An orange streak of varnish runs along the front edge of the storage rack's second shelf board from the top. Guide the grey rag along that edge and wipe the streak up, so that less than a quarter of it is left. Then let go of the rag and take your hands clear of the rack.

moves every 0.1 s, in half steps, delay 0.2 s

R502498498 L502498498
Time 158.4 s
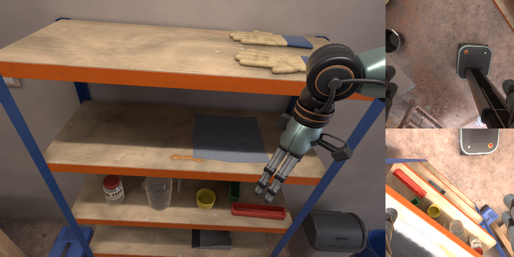C538 R559592332500600500429500430126t500425646i512574647m488574647e630521299 L443596212500600500571500570126t500575645i512426647m488426647e469522138

hold
R502500502502496500500
R503502508502490502500
R503506514504482502500
R504508520506476501500
R502510526506470503500
R501512532508462503500
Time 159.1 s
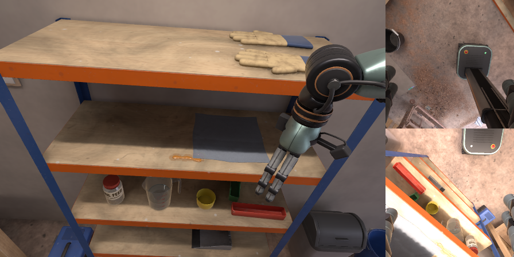C538 R559593335499600502436501423126t500425646i512574647m488574647e631523301 L443595212500600500571500570126t500575645i512426647m488426647e469522138

R501516536512456503500
R497518540514452503500
R496520545516448503500
R494522549518446502500
R490526551520444502500
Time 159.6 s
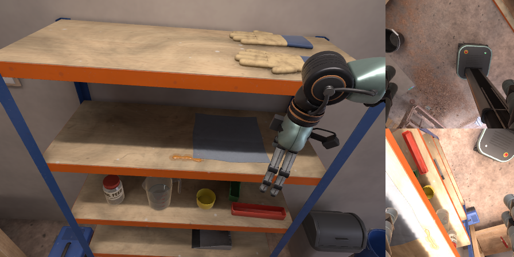C538 R558597345494599510469508405126t500425646i512574647m488574647e635532309 L443595212500600500571500570126t500575645i512426647m488426647e469522138

R489528553522442502500
R487528553524440500500
R485528554528438498500
R483530554530440495500
R478532552532442495500
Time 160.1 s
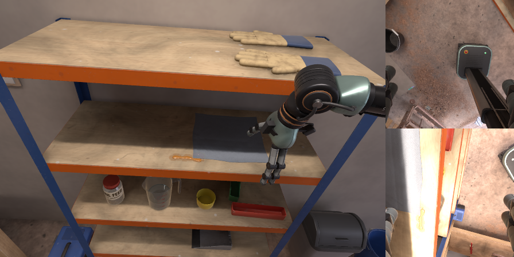C538 R555605360484596523522526406126t500425646i512574647m488574647e639551320 L443595212500600500571500570126t500575645i512426647m488426647e469522138

R478532550532444493500
R478530546531448491500e494586519
R478530544533450491500e486592521
R475530540533454489500e487596513
R479528536533458487500e483584510
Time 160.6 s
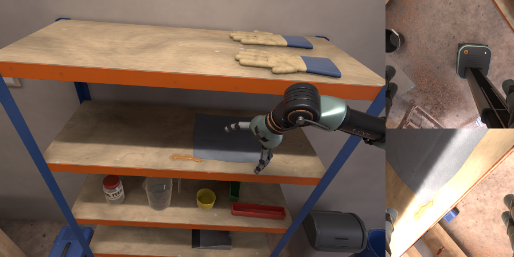C538 R548614374473589538566545440126t500425646i512574647m488574647e639574327 L443595212500600500571500570126t500575645i512426647m488426647e469522138

R481526532531464487500e478578502
R482526528529468487500
R482524524527470486500
R484522519525474486500
R485518515523478488500
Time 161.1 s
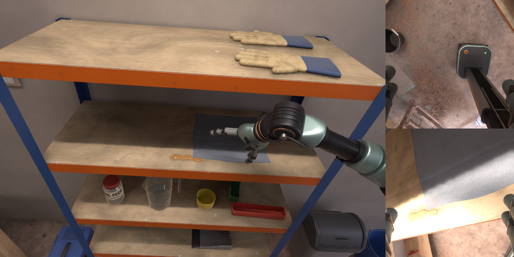C538 R543621384467580550586548481126t500425646i512574647m488574647e634595330 L443595212500600500571500570126t500575645i512426647m488426647e469522138

R491516513519482488500
R493514509515484489500
R493510507513488491500
R494506505509492493500
R498504502506496495500
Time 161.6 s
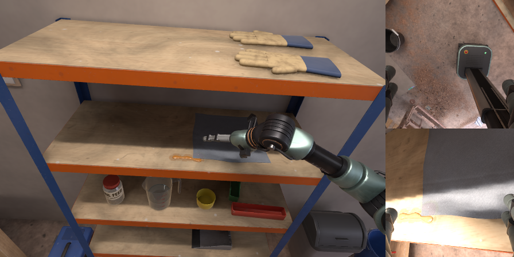C538 R539626389466574558592538505126t500425646i512574647m488574647e629610328 L443595212500600500571500570126t500575645i512426647m488426647e469522138

R500502500504498498500
hold
hold
hold
hold
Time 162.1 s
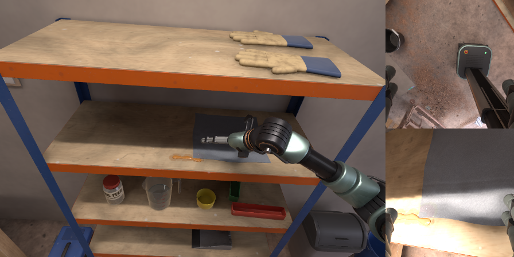C538 R538628390466573560593536509126t500425646i512574647m488574647e627614328 L443595212500600500571500570126t500575645i512426647m488426647e469522138

R502496496
hold
R504496496
hold
hold
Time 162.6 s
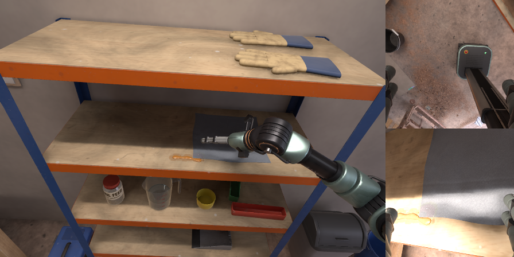C538 R538627390466573560593536509126t500425646i512574647m488574647e627614328 L443595212500600500571500570126t500575645i512426647m488426647e469522138

hold
R500492500501492494500
R498488504503484488500
R497490510505476486500
R495500514504472482500
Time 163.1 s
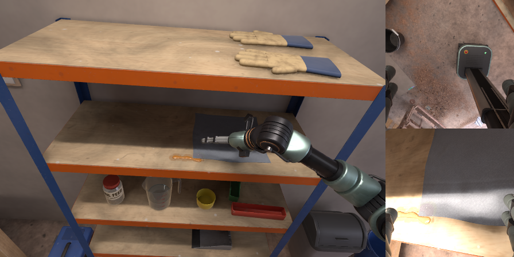C538 R538626390466574559594533513126t500425646i512574647m488574647e627613328 L443595212500600500571500570126t500575645i512426647m488426647e469522138

R496514520504470480500
R494526529504472480500
R495538535502472480500
R495544537502474480500
R497542540500474480500
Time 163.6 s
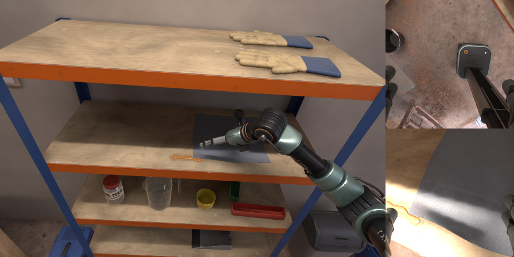C538 R537630396465578552591516538126t500425646i512574647m488574647e619620329 L443595212500600500571500570126t500575645i512426647m488426647e469522138

R498536542500476478500
R495522541498476478500
R493512537496474478500
R491496531494472478500
R486488525492472479500
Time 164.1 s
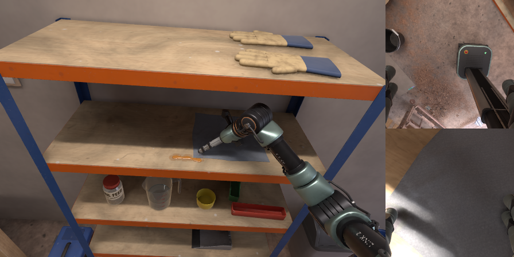C538 R535640407469585543581500558126t500425646i512574647m488574647e604627330 L443595212500600500571500570126t500575645i512426647m488426647e469522138

R487494515492478483500
R491506507495486486500
R496512500497494492500
R502514496
hold
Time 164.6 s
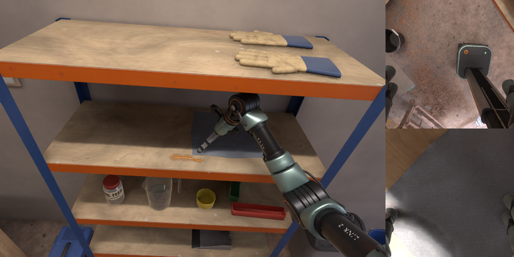C538 R532640412475591532568493573126t500425645i512574647m488574647e587624335 L443595212500600500571500570126t500575645i512426647m488426647e469522138

R504514498
hold
hold
hold
R502510498t500502501
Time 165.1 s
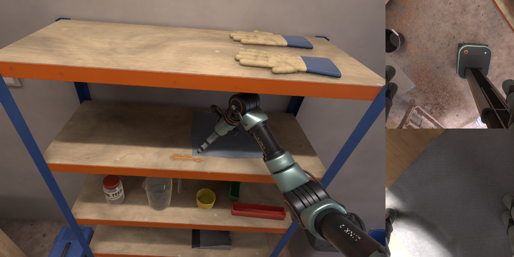C538 R532640412474592531568494573126t500424645i512574647m488574647e586623335 L443595211500600500571500570126t500575645i512426647m488426647e469522138

Rt500506501i500496500m500496500
Rt500513501i500488500m500488500
Rt500513501m500488500
Rt500514501i500489499m500489499
Rt500514502i500489500m500489500
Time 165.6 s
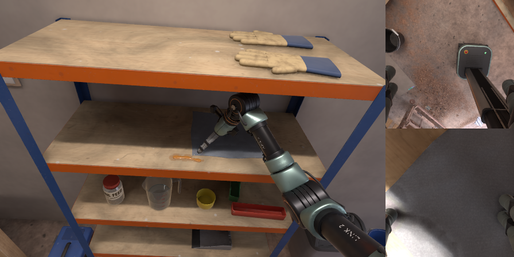C538 R532640411474592530567494574123t500426644i512566647m488566647e586623335 L443596211500600500571500570126t500575645i512426647m488426647e469522138

Rt500514502i500489500m500489500 L504498502
R508510503t500513502i500488500m500488500
Rt500514502i500489500m500488500
Rt500514501i500488500m500488500
Rt500515501i500488500m500488500
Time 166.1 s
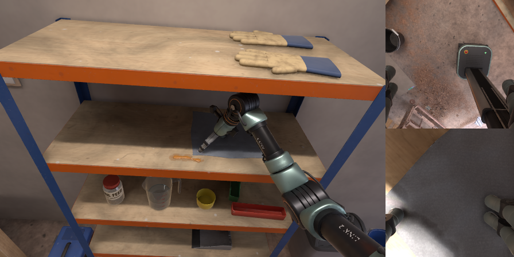C538 R532640411474592531567494574098t500434644i512549647m488549647e586623335 L443596211500600500571500570126t500575645i512426647m488426647e469522138

Rt500515501i500495500m500495500
Rt500515501i500495500m500495500
Rt500515501m500495500
Rt500516501 L502498502
Rt500515501
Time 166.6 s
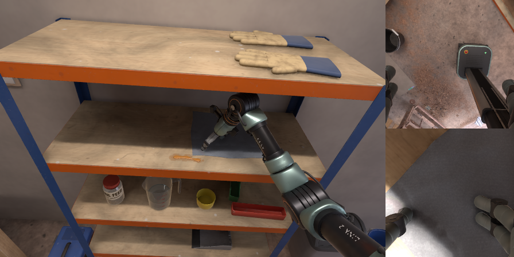C538 R532640411475592531567494574075t500446645i512537647m488540647e586624335 L443596211500600500571500570126t500575645i512426647m488426647e469522138

Rt500507500i500496499m500496499
Rt500517499i500487498m500488498
Rt500527495i500479495m500481496
Rt500531494i500478495m500479496
Rt500500501i500510502m500509502 L504498502
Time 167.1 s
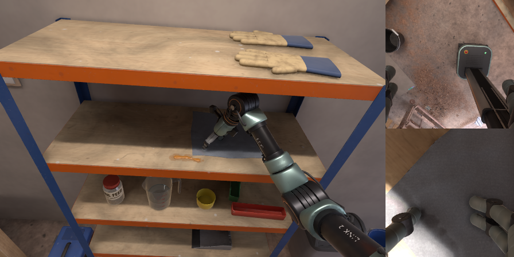C538 R531640411475592531567494574054t500459645i512529646m488530645e586624335 L442596211500600500571500570126t500575645i512426647m488426647e469522138

R504506500m500517504
Rm500522504
Rt500488502m500519503
Rt500489502i500503500m500514501
Rt500489502
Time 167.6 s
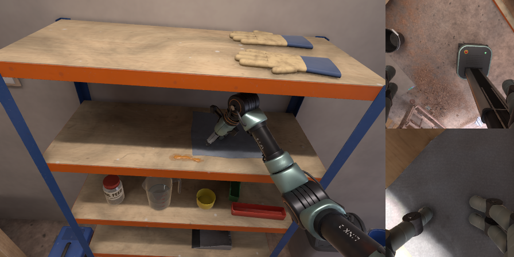C538 R532640412476592532567492573047t500470644i512533647m488535647e586624335 L443595211500600500571500570126t500575645i512426647m488426647e469522138

R500500500500500500500t500488502m500504500
Rm500494500
Rt500491501m500491500
Rt500494500m500492499
Rt500495500
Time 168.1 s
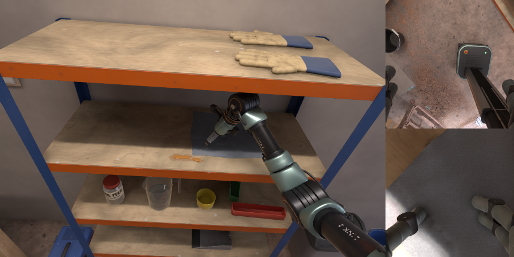C538 R532640412476592532567492574060t500461646i512535647m488542647e585623335 L443595212500600500571500570126t500575645i512426647m488426647e469522138

Rt500501500i500496500m500497500
R502508498502498498500t500510500i500488500m500489500
R502512498504496498500t500511500i500488500m500488500
R504512500504494498500t500512500i500488500m500488500
R508514501502492498500t500513500i500494500m500495500
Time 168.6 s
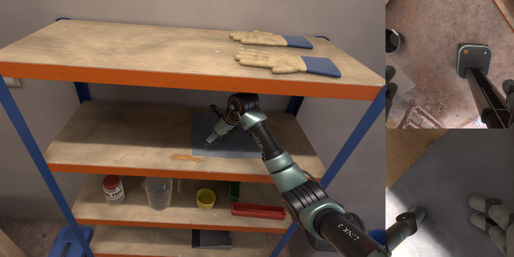C538 R532640412475592532566492575052t500461646i512529647m488531647e585623335 L443595211500600500571500570126t500575645i512426647m488426647e469522138

R508514505500490498500t500513500i500495500m500495500
R510514505500488496500t500504499i500497499m500497499
R510514505502490496500t500511496i500490497m500490497
R508514503502490498500t500520492i500483494m500483494 L504498502
R508512501502490498500t500526489i500479492m500479492
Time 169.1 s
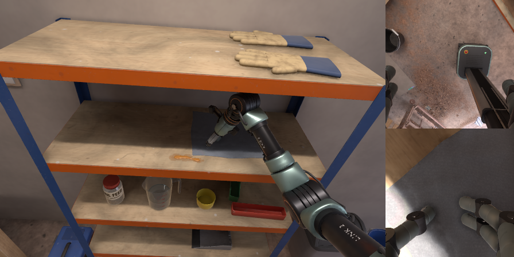C538 R531640411473591530559491580030t500473646i512519646m488521646e586623335 L443596211500600500571500570126t500575645i512426647m488426647e469522138

R506510499500490500500t500519492m500483494
R504508498500492500500t500490506i500514505m500510505
R502504496500494500500t500487508m500518508
R502506496500496500500t500487507m500522509
Rt500492504m500522508
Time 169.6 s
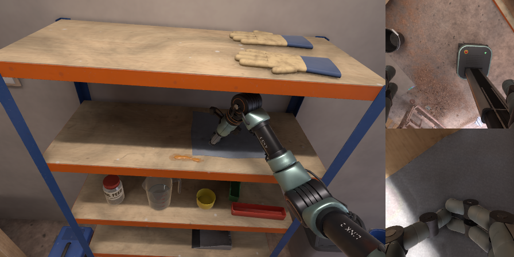C538 R532641412471591528552490585000t500489641i512508643m488504640e588623335 L443595212500600500571500570126t500575645i512426647m488426647e469523138

Rt500493503m500520507
R504514504t500493502m500519505
Rt500494502m500517505
Rt500494502m500517504
hold
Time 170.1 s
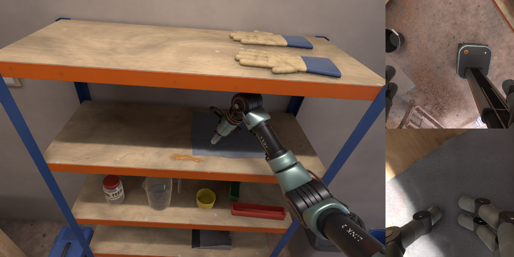C538 R532640411471591529550489586021t500481645i512519647m488519646e588623335 L443596211500600500571500570126t500575645i512426647m488426647e469522138

hold
Rm500512503
Rt500495501m500510503
R504512504m500509503
R504500504m500508503
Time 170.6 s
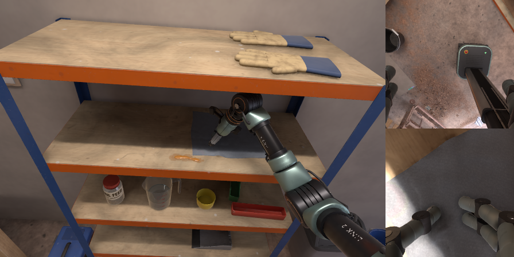C538 R532640411471591529550489586024t500480646i512519647m488523647e588623335 L443596211500600500571500570126t500575645i512426647m488426647e469522138

R502492504496504500500t500489500i500507500m500515501
R497488506496510500500t500484500i500515500m500522499
R494486505496514498500t500480499i500522500m500523496
R492490505496518496500t500478499i500526500m500518497
R492492503498516498500t500476499i500528499m500516498
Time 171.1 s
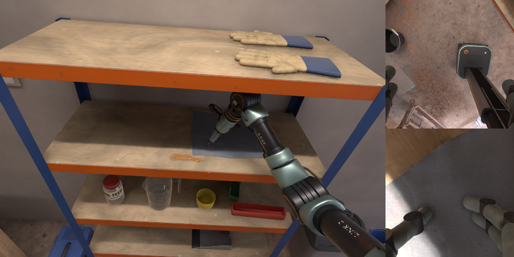C538 R531639413472592527554491584051t500466646i512528647m488540649e586621336 L443595212500600500571500570126t500575645i512426647m488426647e469522138

Rt500474500i500525500m500518500
R502498498500502500500t500476500i500522500m500521500
Rt500485500m500515500
Ri500511500
Rt500497500
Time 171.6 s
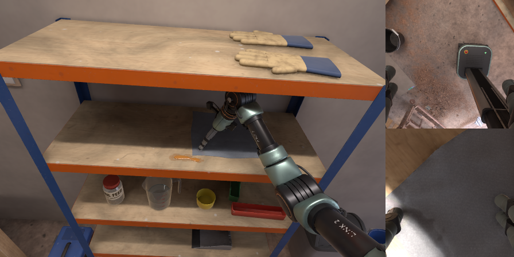C538 R530638414476593528561492579122t500429646i512566647m488570647e581620337 L443595211500600500571500570126t500575645i512426647m488426647e469523137

Rt500499500i500503500
hold
hold
hold
hold
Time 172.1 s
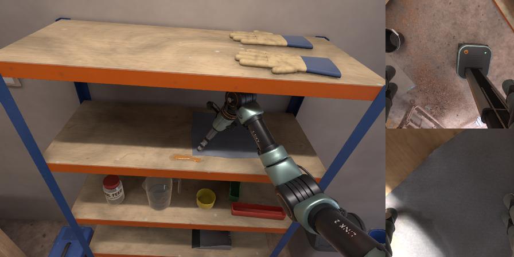C538 R530638414476593528561492579126t500425646i512574647m488574647e581620337 L443595212500600500571500570126t500575645i512426647m488426647e469523138

hold
hold
hold
hold
hold
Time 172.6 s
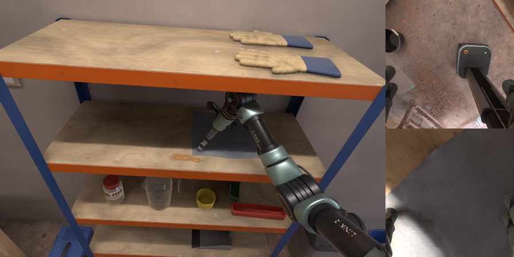C538 R531638414476593528561492579126t500425646i512574647m488574647e581620337 L443595212500600500571500570126t500575645i512426647m488426647e469523138

hold
hold
hold
hold
R500506500
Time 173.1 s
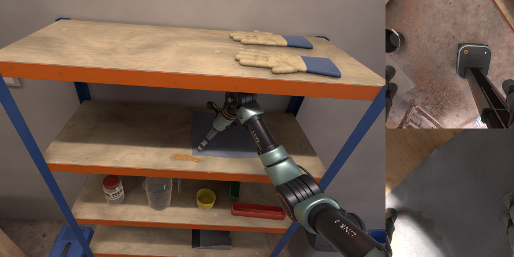C538 R530638414476593528561492579126t500425646i512574647m488574647e581620337 L443595212500600500571500570126t500575645i512426647m488426647e469523138

R500514500
R500518498
R502516498
R502520498
R502524498
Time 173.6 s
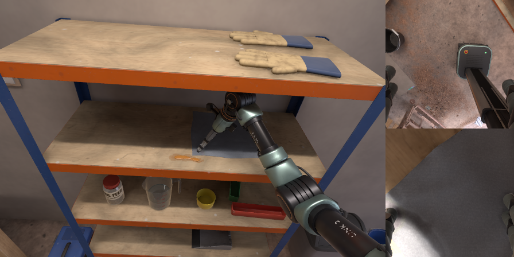C538 R530640414475593528561492579126t500425646i512574647m488574647e581621336 L443595211500600500571500570126t500575645i512426647m488426647e469522138

R502524498
R500526500t500505500i500496499m500496500
R500524498501498494500t500513500i500488499m500488500
hold
Rt500515502i500490500m500489500
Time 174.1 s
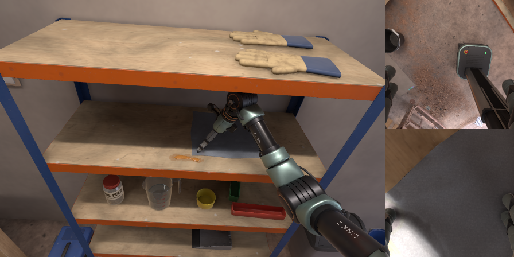C538 R530641414473593526561495579126t500424644i512571647m488572647e582620337 L443596211500600500571500570126t500575645i512426647m488426647e469522138

Rt500516503i500489500m500487501
Rt500516503i500488500m500487500
Ri500489500m500487501
Rt500516503i500489500m500487501
Rt500517503i500488500m500486501
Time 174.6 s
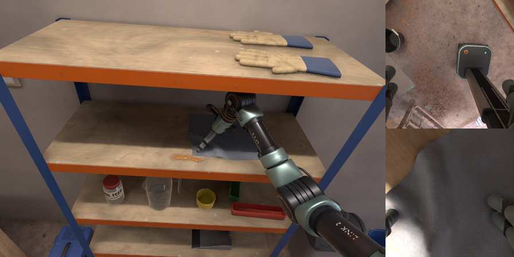C538 R529641413473593526560495580110t500429643i512552647m488559646e581621336 L442596210500600500571500570126t500575645i512426647m488426647e469522138

Rt500518503i500488500
Rt500518503i500495500m500487501
Rt500519502i500495500m500487500
Rt500519502m500487500
Rt500520502m500487501
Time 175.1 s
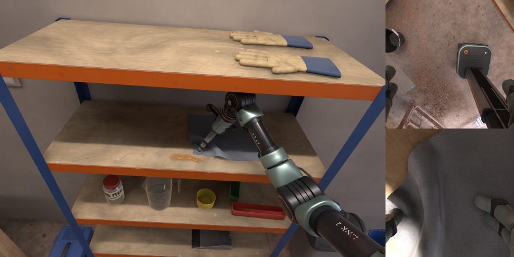C538 R529641413474593527560494580094t500434644i512539647m488552646e581621336 L443596211500600500571500570126t500575645i512426647m488426647e469522138

Rt500519502m500488501
Rt500519502
Rt500518501
Rt500518501m500495500
Rt500517501m500495500
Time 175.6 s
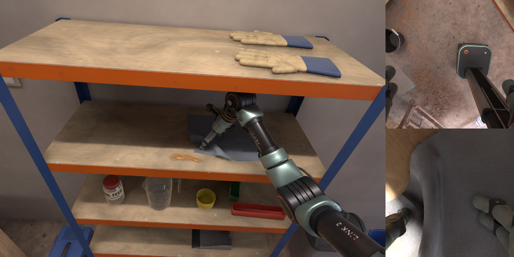C538 R530640413474593527560494580078t500445645i512536647m488544647e581621336 L443596210500600500571500570126t500575645i512426647m488426647e469522138

hold
hold
Rt500513500m500495500
R509526509
hold
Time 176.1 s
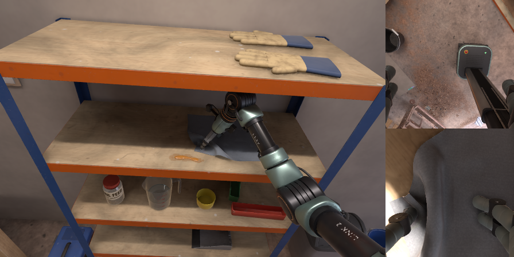C538 R529640412474593526560494580071t500451645i512536647m488543647e581621336 L443596210500600500571500570126t500575645i512426647m488426647e469522138

Rt500506500i500496499m500496500
Rt500517499i500487498m500488499
Rt500528496i500480496m500480497
Rt500532494i500480495m500477496
Rt500528494i500483496m500479496
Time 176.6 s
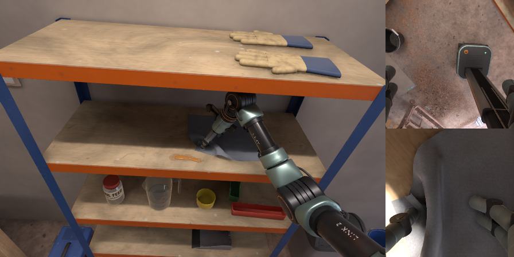C538 R529640413474593527560494580062t500455645i512529646m488539646e581621336 L443596210500600500571500570126t500575645i512426647m488426647e469522138

Rt500513498i500489499m500484499
Rt500501502i500496501m500490501
R499518490t500495504i500500503m500492503
Rt500494503m500494502 L500500498
Rt500495502i500502502
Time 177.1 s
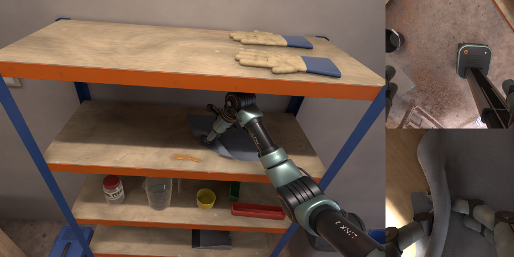C538 R531641415476593529560491579015t500484641i512510643m488524643e581621336 L443595212500600500571500570126t500575645i512426647m488426647e469522138

Rt500496502m500494501
Rt500496502i500502502
Rt500495502i500502501m500494501 L502498502
R500516496496500500500t500502500i500497499m500490499
R498502496498500498500t500511496i500489495m500483496
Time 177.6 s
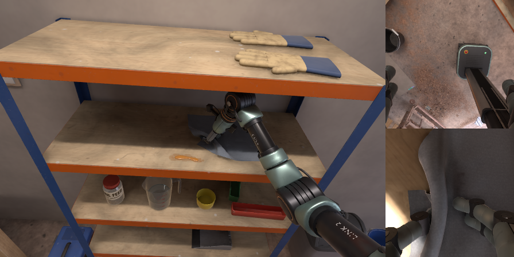C538 R531640414476593530560490579022t500480644i512513646m488526646e581621336 L443596211500600500571500570126t500575645i512426647m488426647e469522138

R497496494t500520491i500483492m500476493
R500494496500502500500t500519491i500484493m500479493
Rt500511496i500490497m500488497
Rt500504500i500494499m500498501
Rt500499502i500497501m500502503
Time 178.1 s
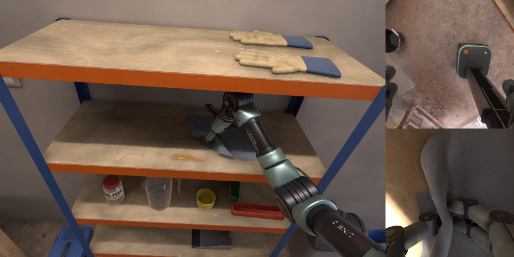C538 R530640414478593529561489579000t500492639i512503642m488505641e580621336 L443595212500600500571500570126t500575645i512426647m488426647e469522138

Rt500501501i500496500m500501502
Rt500502500i500495499m500500501
Rt500504500i500494499m500498500
Rt500504499
R502498498t500505499i500493498m500497500
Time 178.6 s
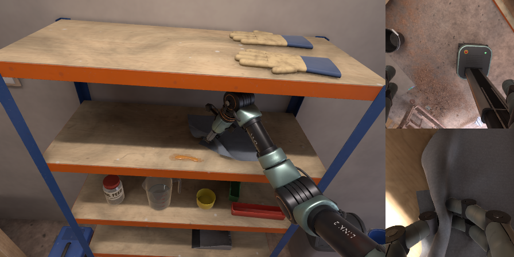C538 R530640414478593530561489579000t500491642i512503644m488506644e581621336 L443595212500600500571500570126t500575645i512426647m488426647e469522138

Rt500506498
Ri500492497m500497499
R502490498505498506500t500507497m500497499
R502476496509498515500
R501470494512498521500m500497499
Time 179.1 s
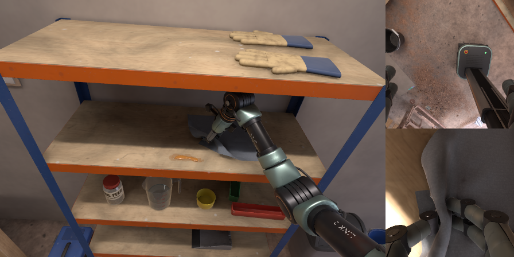C538 R530640414477593530561490579000t500491643i512503646m488504644e581621336 L443595212500600500571500570126t500575645i512426647m488426647e469522138

R501470492514498521500i500491496
R499472492512498521500
R499474492512498519500
R497472490512498519500
R495470488512496521500
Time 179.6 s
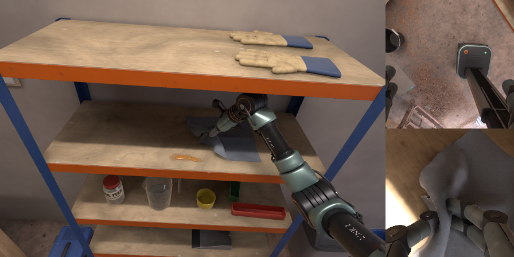C538 R530633413461583539561492579000t500491643i512502646m488504644e592623335 L443595212500600500571500570126t500575645i512426647m488426647e469522138

R497476490510496517500
R499488494505498510500t500509496i500490496m500496498
R502496496t500507497i500491497m500497499
hold
Rt500508497i500491496
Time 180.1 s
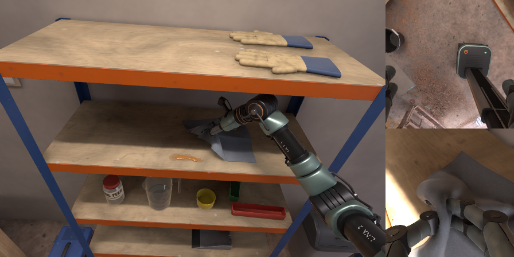C538 R528627411450574544560493579000t500491643i512502646m488504644e604622333 L443595212500600500571500570126t500575645i512426647m488426647e469522138

Rm500496499
hold
hold
R492492483502500502500t500509496m500496498
R483486465505498506500i500491496
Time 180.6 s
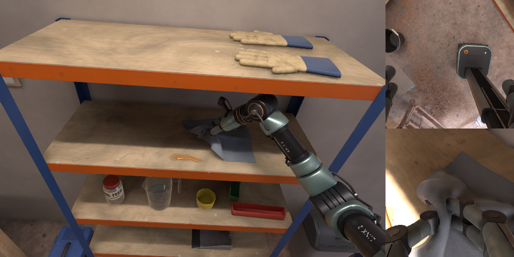C538 R528627411450574544560493579000t500490644i512502646m488504645e604622333 L443595212500600500571500570126t500575645i512426647m488426647e469522138

R471480448507494507500
R464476435507494509500
R456476428507492509500
R452478432505492508500
R448490452503492506500
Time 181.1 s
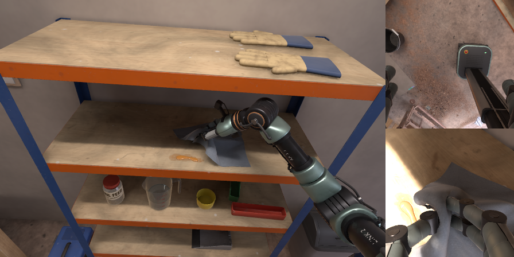C538 R521623400444569546558493581000t500490644i512502646m488504645e607624331 L443595212500600500571500570126t500575645i512426647m488426647e469522138

R443504471500490504500
R442516485500490500500
R441524491500490498500
R441526495498492496500
R446526497498492496500
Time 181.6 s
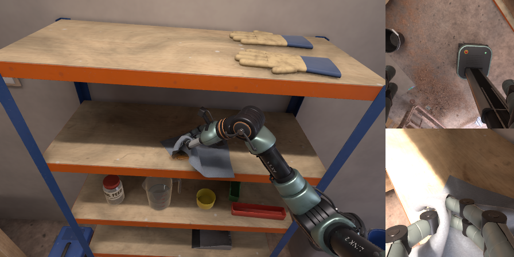C538 R506624391439567542551493585000t500490644i512502646m488504645e595632328 L443595212500600500571500570126t500575645i512426647m488426647e469522138

R452528498498492496500
R458532498497494494500
R468534497497496494500
R474536498498496496500
R478534500498498496500
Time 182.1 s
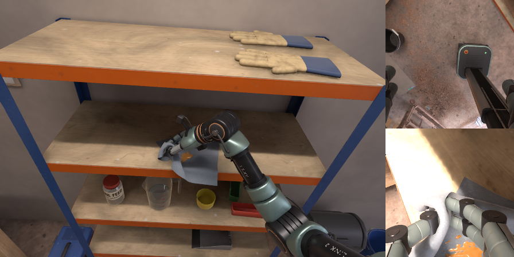C538 R493632390439570536545493589000t500490644i512502646m488504645e576637324 L443596212500600500571500570126t500575645i512426647m488426647e469522138

R480526498500498496500
R478514496500498498500
R478504496500496498500
R480500496
R482500496500498500500
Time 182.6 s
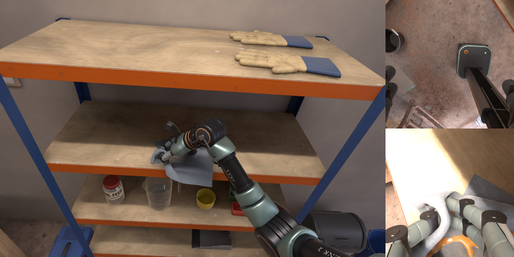C538 R486639390440573534543493590000t500490644i512502646m488504645e568638320 L443595212500600500571500570126t500575645i512426647m488426647e469522138

R482500496500498502500
R482500496500496500500
R490498497500498500500
hold
hold
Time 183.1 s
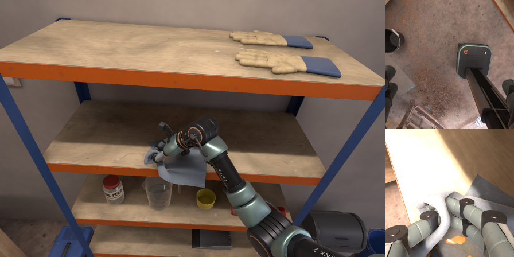C538 R481639389440573532540493592000t500490644i512502646m488504644e563637319 L443595211500600500571500570126t500575645i512426647m488426647e469522138

hold
hold
R502500500
hold
hold
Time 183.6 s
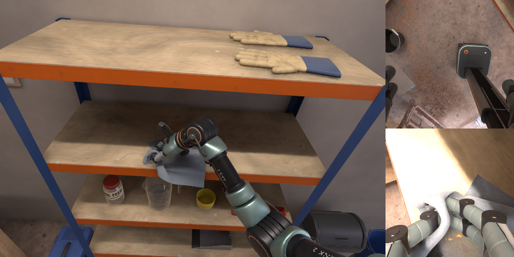C538 R480639389439573532540493591000t500490644i512502646m488504644e562637319 L443595212500600500571500570126t500575645i512426647m488426647e469522138

R512498497500502500500
R520498496500504500500
R524500496500504500500
R524498498500504500500
R524498498500504500500
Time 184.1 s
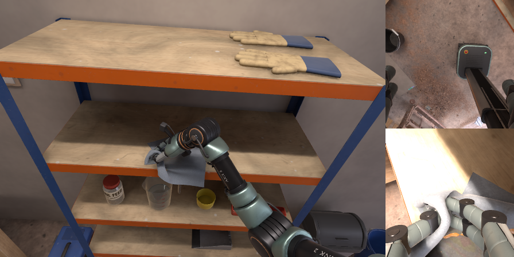C538 R483639389440573533542493591000t500490644i512502646m488504644e564637319 L443596212500600500571500570126t500575645i512426647m488426647e469522138

R522500496500504500500
R522498496
R524498496500498500500
R524500498
R524498498
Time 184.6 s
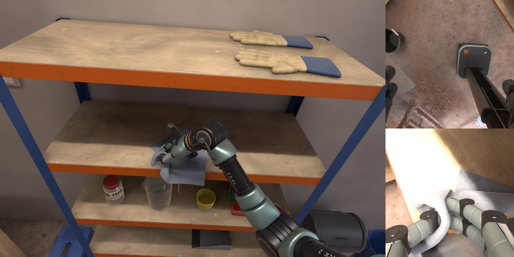C538 R488639388441573535544493589000t500490644i512502646m488504644e569639319 L443596211500600500571500570126t500575645i512426647m488426647e469522138

R524498498500498500500
R524500496
R524498496500498500500
R522498496
R522500498500498500500
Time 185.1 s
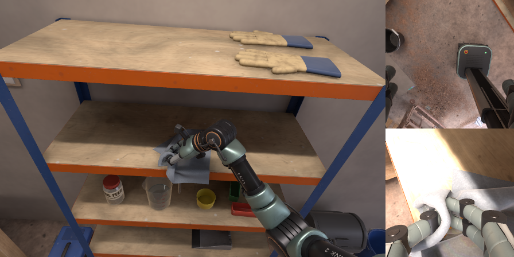C538 R494640387440573534542493590000t500490644i512502646m488504644e576640320 L443596212500600500571500570126t500575645i512426647m488426647e469522138

R522500498
R522498500500498500500
R522498500t500511495i500488494m500494497
R522498500t500510496i500489495m500495498
R522500500t500509496i500491495m500496498
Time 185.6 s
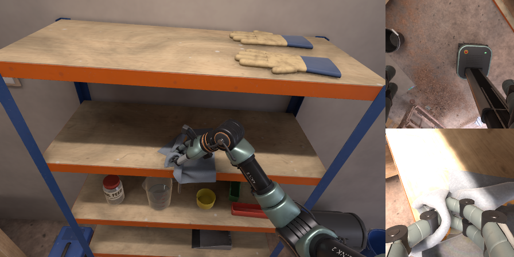C538 R499639387440573533541493591000t500490644i512502646m488504644e583639322 L443596211500600500571500570126t500575645i512426647m488426647e469522138

R522498500
R522498500
R522500498
R520498500i500490496
R520498500
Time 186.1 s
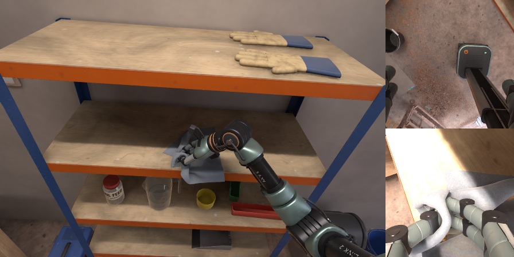C538 R505639387440573533541493591000t500491644i512502646m488504644e590638323 L443596212500600500571500570126t500575645i512426647m488426647e469522138

R522500500
R522500498
R520498500t500510496i500489495m500495498
R520498500t500513494i500487494m500493497
R520498500t500509496i500490495m500496498
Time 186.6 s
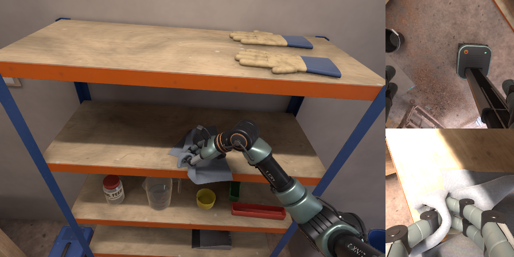C538 R510639388440573533541493591000t500490644i512502647m488504644e598636324 L443596212500600500571500570126t500575645i512426647m488426647e469522138

R522498500500502500500
R522500500
R526500502
R526498504t500510496i500489495m500494498
R529498506t500513494i500487494m500493497
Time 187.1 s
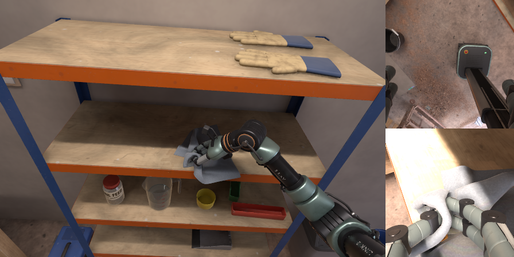C538 R515640388440573533542493591000t500491644i512502647m488504644e605633325 L443595212500600500571500570126t500575645i512426647m488426647e469522138

R529498508t500509496i500490495m500495498
R533500509
R535498511
R538498517
R538498521t500512495i500488494m500493497
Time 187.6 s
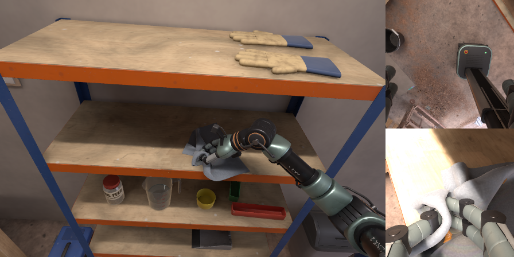C538 R523639390440573533542493591000t500490644i512502647m488504645e615626326 L443595212500600500571500570126t500575645i512426647m488426647e469522138

R538498527500502502500t500509496i500490495m500495498
R539496533
R539496537
R539496539
R539496539
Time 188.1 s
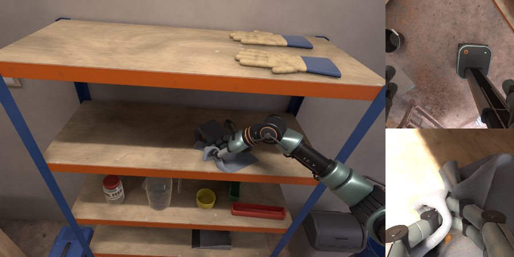C538 R533639398440573534543493590000t500490644i512502647m488504645e625616327 L443595212500600500571500570126t500575645i512426647m488426647e469522138

R537496537
R537496537
R537496537
R535496533
R526496524
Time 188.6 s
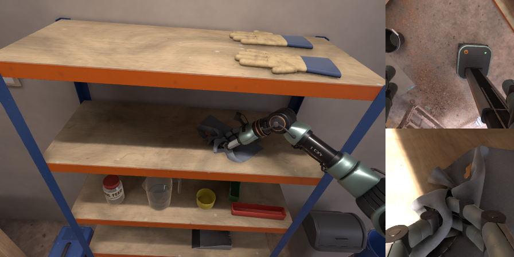C538 R543639409440573534542493590000t500491644i512502647m488504645e628611328 L443595212500600500571500570126t500575645i512426647m488426647e469522138

R515496513
hold
hold
hold
hold
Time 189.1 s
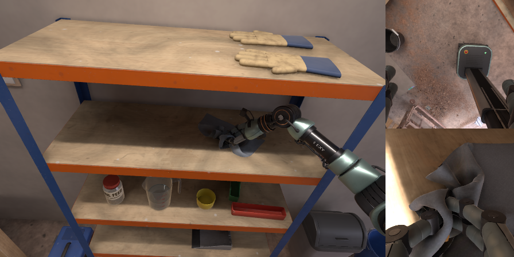C538 R547639414440573534542493590000t500491644i512502647m488504645e627610329 L443595212500600500571500570126t500575645i512426647m488426647e469522138

hold
hold
hold
hold
hold
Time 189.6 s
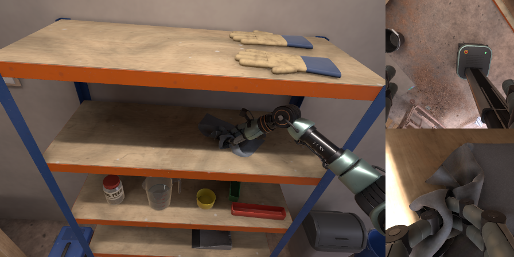C538 R547639413440573534542493590000t500491644i512502647m488504645e627610329 L443595212500600500571500570126t500575645i512426647m488426647e469522138

hold
hold
hold
hold
hold
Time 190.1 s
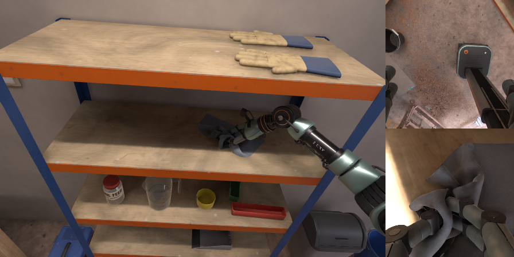C538 R547639413440573534542493590000t500491644i512502647m488504645e627610329 L443595212500600500571500570126t500575645i512426647m488426647e469522138

hold
hold
hold
hold
hold
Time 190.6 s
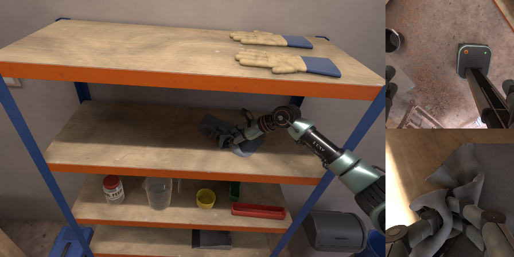C538 R547639413440573534542493590000t500491644i512502647m488504645e627610329 L443595212500600500571500570126t500575645i512426647m488426647e469522138

hold
hold
hold
hold
hold
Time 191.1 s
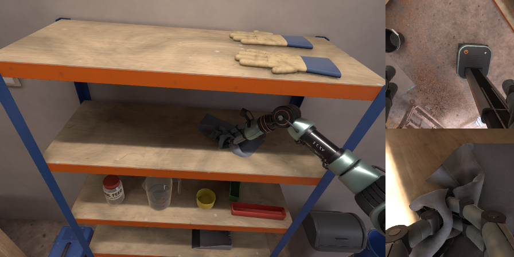C538 R547639413440573534542493590000t500491644i512502647m488504645e627610329 L443595212500600500571500570126t500575645i512426647m488426647e469522138

hold
hold
hold
hold
hold
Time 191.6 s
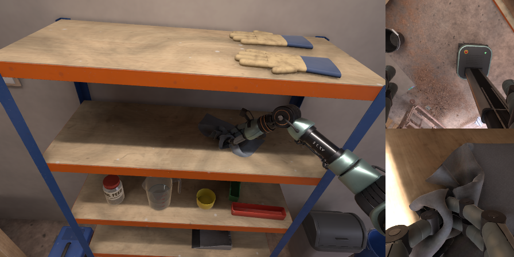C538 R547639413440573534542493590000t500491644i512502647m488504645e627610329 L443595212500600500571500570126t500575645i512426647m488426647e469522138

hold
hold
hold
hold
hold
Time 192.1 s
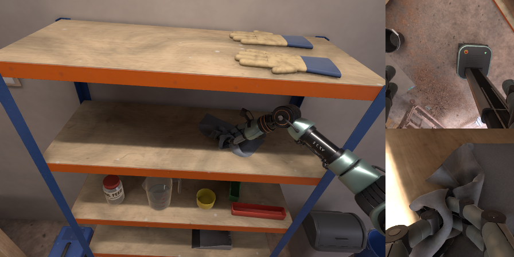C538 R547639413440573534542493590000t500491644i512502647m488504645e627610329 L443595212500600500571500570126t500575645i512426647m488426647e469522138

hold
hold
hold
hold
R484498499500502500500
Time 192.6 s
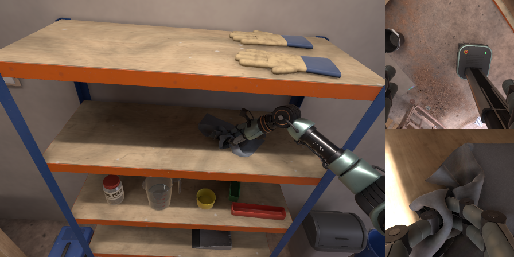C538 R547639413440573534542493590000t500491644i512502647m488504645e627610329 L443595212500600500571500570126t500575645i512426647m488426647e469522138

R464498503
R448496504500502502500
R444496505502502502500
R442498505502502502500
R444498503502500502500
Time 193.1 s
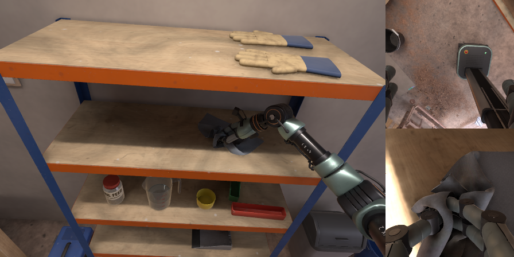C538 R539638415440572534544494590000t500491644i512502647m488504645e619616331 L443595212500600500571500570126t500575645i512426647m488426647e469522138

R446496501
R450496500502498502500
R450498498502496502500
R451500496
R451500496500498502500
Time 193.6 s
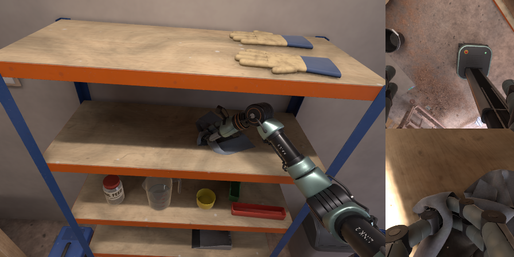C538 R524638416439571535543493590000t500491644i512502647m488504645e602624333 L443595212500600500571500570126t500575645i512426647m488426647e469522138

R453500496500498502500
R453500494
R455498494
R455498494500498502500
R455500492
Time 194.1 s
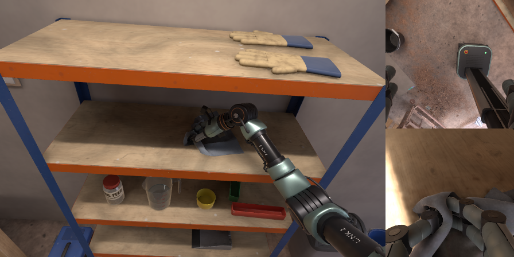C538 R511639415437570534541493591000t500491644i512502647m488504645e589626333 L443595212500600500571500570126t500575645i512426647m488426647e469522138

R455500492502498502500
R457498490502498500500
R461498487
R461498485
R461498485
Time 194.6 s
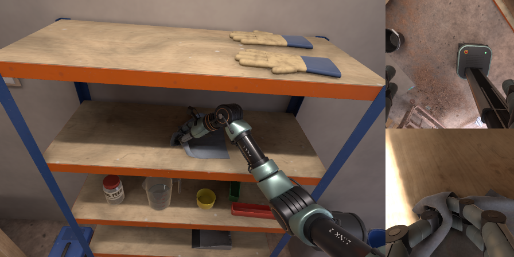C538 R499639413436570533539493592000t500491644i512502647m488504645e578627332 L443595212500600500571500570126t500575645i512426647m488426647e469522138

R463498485500498500500
R462498483
R464498483
R466498481
R472498478
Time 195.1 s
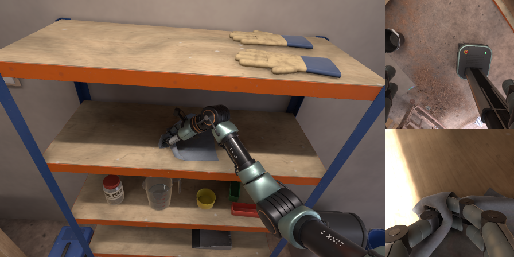C538 R488639410436570532539493592000t500491644i512502647m488504645e569627330 L443595212500600500571500570126t500575645i512426647m488426647e469522138

R492498475
R510498473
R522498476
R528498479500502498500
R531498485
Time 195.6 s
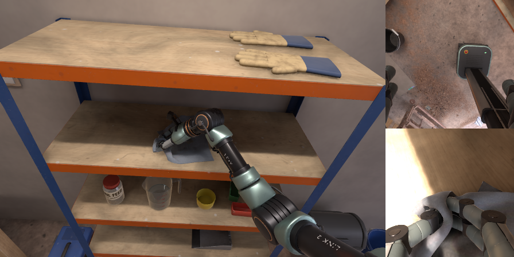C538 R485639404436570532539493592000t500491644i512502647m488504645e566630327 L443596212500600500571500570126t500575645i512426647m488426647e469522138

R531498489
R532498493498500500500
R534498497
R536498503498502498500
R539498507
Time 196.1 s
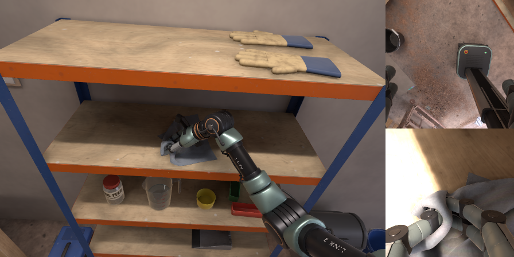C538 R493639401437570533540493592000t500491644i512502647m488504645e574633326 L443596212500600500571500570126t500575645i512426647m488426647e469522138

R537498509
R537500509
R537498509
R537498509
R537498511500502498500
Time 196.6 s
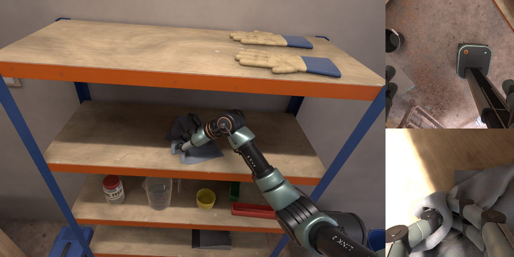C538 R502639403438571533540493591000t500491644i512502647m488504645e583632328 L443595212500600500571500570126t500575645i512426647m488426647e469522138

R537498511
R537498511
R539498511
R541498509500502500500
R541498509
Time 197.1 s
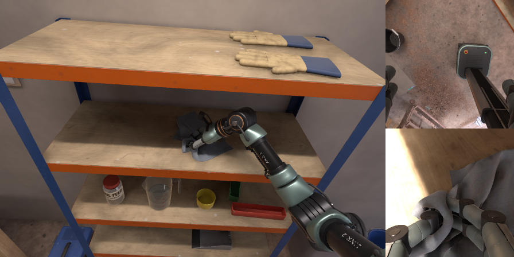C538 R512639407439572533541493591000t500491644i512502647m488504645e591630330 L443596212500600500571500570126t500575645i512426647m488426647e469522138

R541498511
R541500512
R543498512
R545498512500502500500
R545498512
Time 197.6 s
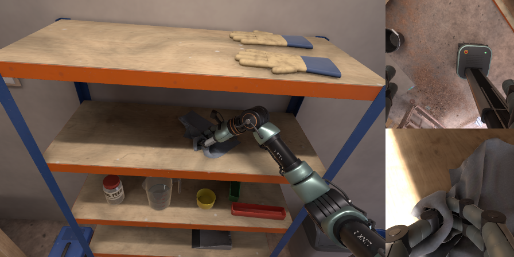C538 R522639410439572534542493591000t500491644i512502647m488504645e602627331 L443595212500600500571500570126t500575645i512426647m488426647e469522138

R545498514
R547498514500502500500
R547496514
R549496514500502500500
R550496516500502500500
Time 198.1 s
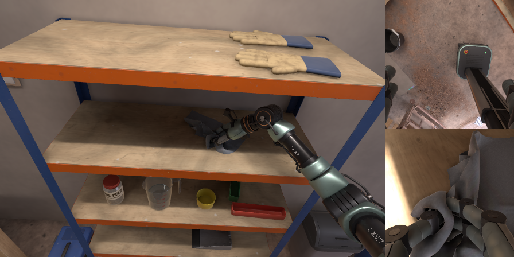C538 R534639414440572535543493590000t500491644i512502647m488504645e612621331 L443595212500600500571500570126t500575645i512426647m488426647e469522138

R549496514500502500500
R552496516500504500500
R545496512
R535496511
R520496504
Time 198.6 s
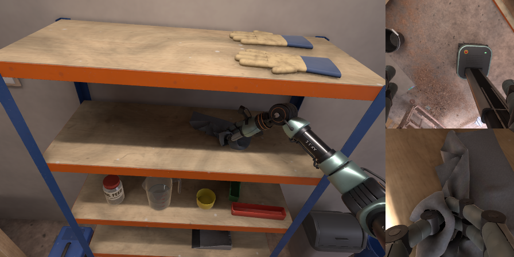C538 R547639419441572536546493589000t500491644i512502647m488504645e621614331 L443595212500600500571500570126t500575645i512426647m488426647e469522138

hold
hold
hold
hold
R502496496i500491496m500496499
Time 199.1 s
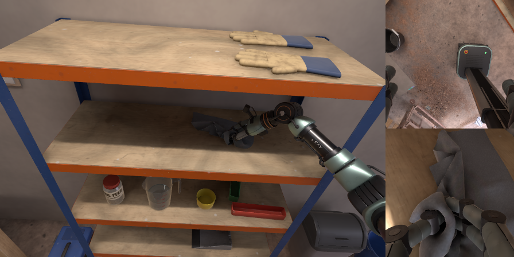C538 R551639420441572536546493589000t500491644i512502647m488504645e624611331 L443595212500600500571500570126t500575645i512426647m488426647e469522138

R502492498t500493504i500509503m500512505
R502492498t500459508i500538508m500543508
R500494498t500438503i500568501m500567502
R500494496t500447497i500558497m500560496
R500490496t500469494i500539493m500538492
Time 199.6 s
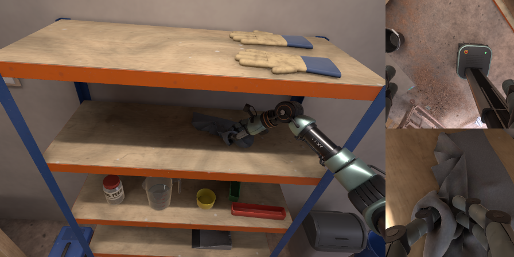C538 R551638420441572536546493589037t500470652i512522653m488526652e624611331 L443595212500600500571500570126t500575645i512426647m488426647e469522138

R497470494502500500500t500485495i500518494m500514495
R489452487504498498500
R465452463509488493500
R439464441515480491500t500500499
R428482428517476490500t500501500
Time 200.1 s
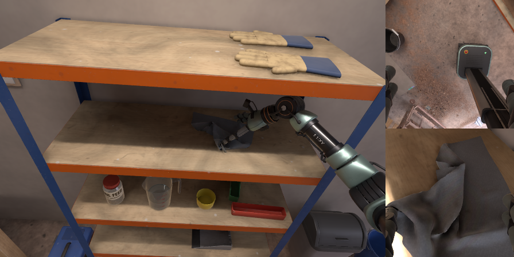C538 R549631418441572536544491589126t500424646i512573647m488574646e624609331 L443595212500600500571500570126t500575645i512426647m488426647e469522138

R427494420517476490500
R430500416517476492500
R434502413516476495500
R440500413514478497500
R446500408512478497500
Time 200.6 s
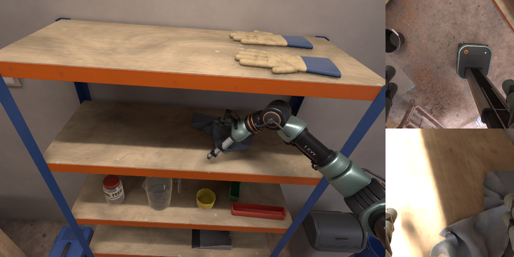C538 R530628399440571535523473594126t500425646i512574646m488574646e623614330 L443596212500600500571500570126t500575645i512426647m488426647e469522138

R452500406508480499500
R455502401504480502500
R465506401500482502500
R471508398494484501500
R479510397486488501500
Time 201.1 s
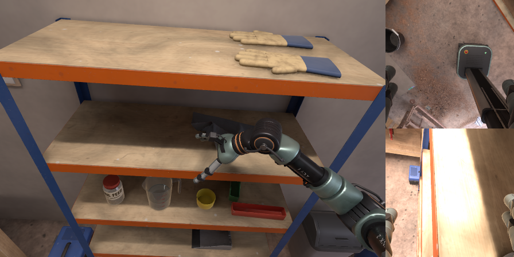C538 R516629374434569529505465594126t500425646i512574646m488574646e619623327 L443595212500600500571500570126t500575645i512426647m488426647e469522138

R485514397480488500500
R493518398476488498500
R497520396472490496500
R503518399469490495500
R508514403469490493500
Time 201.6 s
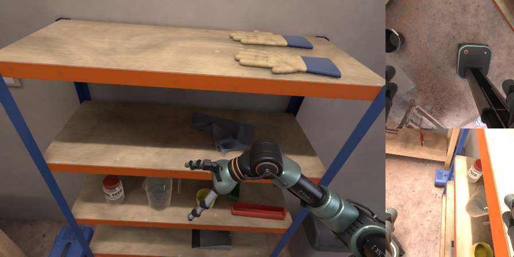C538 R512633346432573511495480598126t500425646i512574646m488574646e617631321 L443596212500600500571500570126t500575645i512426647m488426647e469522138

R509512421475492492500
R507508443483494493500
R505502469490496497500
hold
hold
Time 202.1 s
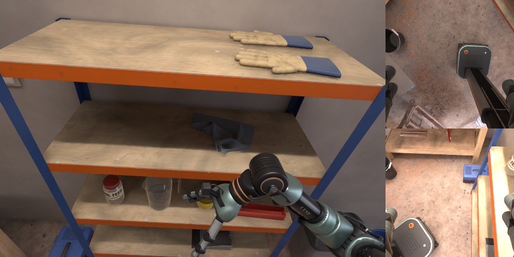C538 R513637325436577491488502599126t500425646i512574646m488574646e613638316 L443596211500600500571500570126t500575645i512426647m488426647e469522138

hold
hold
hold
R502500500
hold
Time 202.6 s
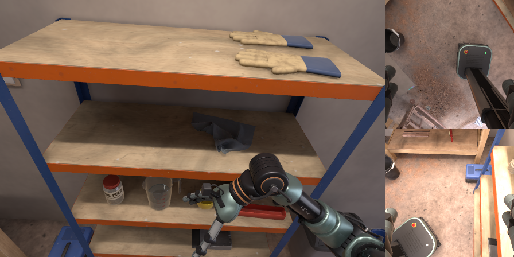C538 R513637325436576490487503599126t500425646i512574646m488574646e613638316 L443596212500600500571500570126t500575645i512426647m488426647e469522138

hold
hold
hold
hold
hold
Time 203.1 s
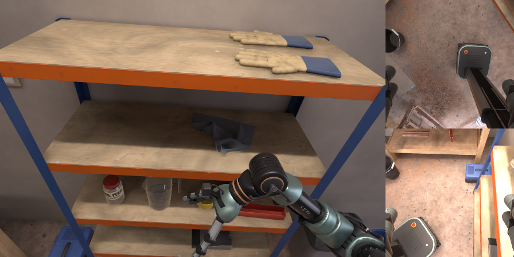C538 R513637325436576490487503599126t500425646i512574646m488574646e613638316 L443596212500600500571500570126t500575645i512426647m488426647e469522138

hold
hold
hold
hold
hold
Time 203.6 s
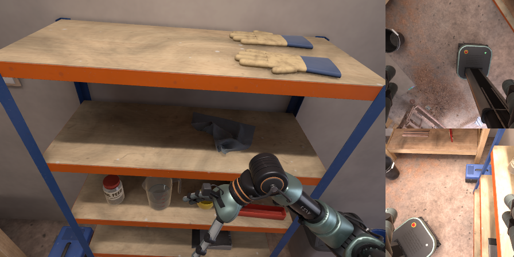C538 R513637325436576490487503599126t500425646i512574646m488574646e614638316 L443596212500600500571500570126t500575645i512426647m488426647e469522138

hold
hold
hold
hold
hold
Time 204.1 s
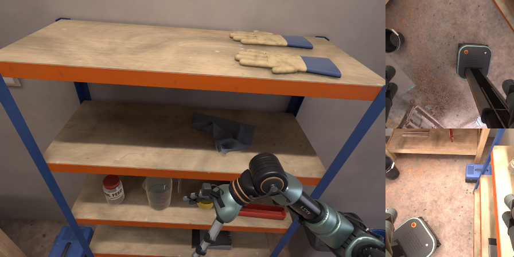C538 R513637325436576490487503599126t500425646i512574646m488574646e614638316 L443596212500600500571500570126t500575645i512426647m488426647e469522138

done
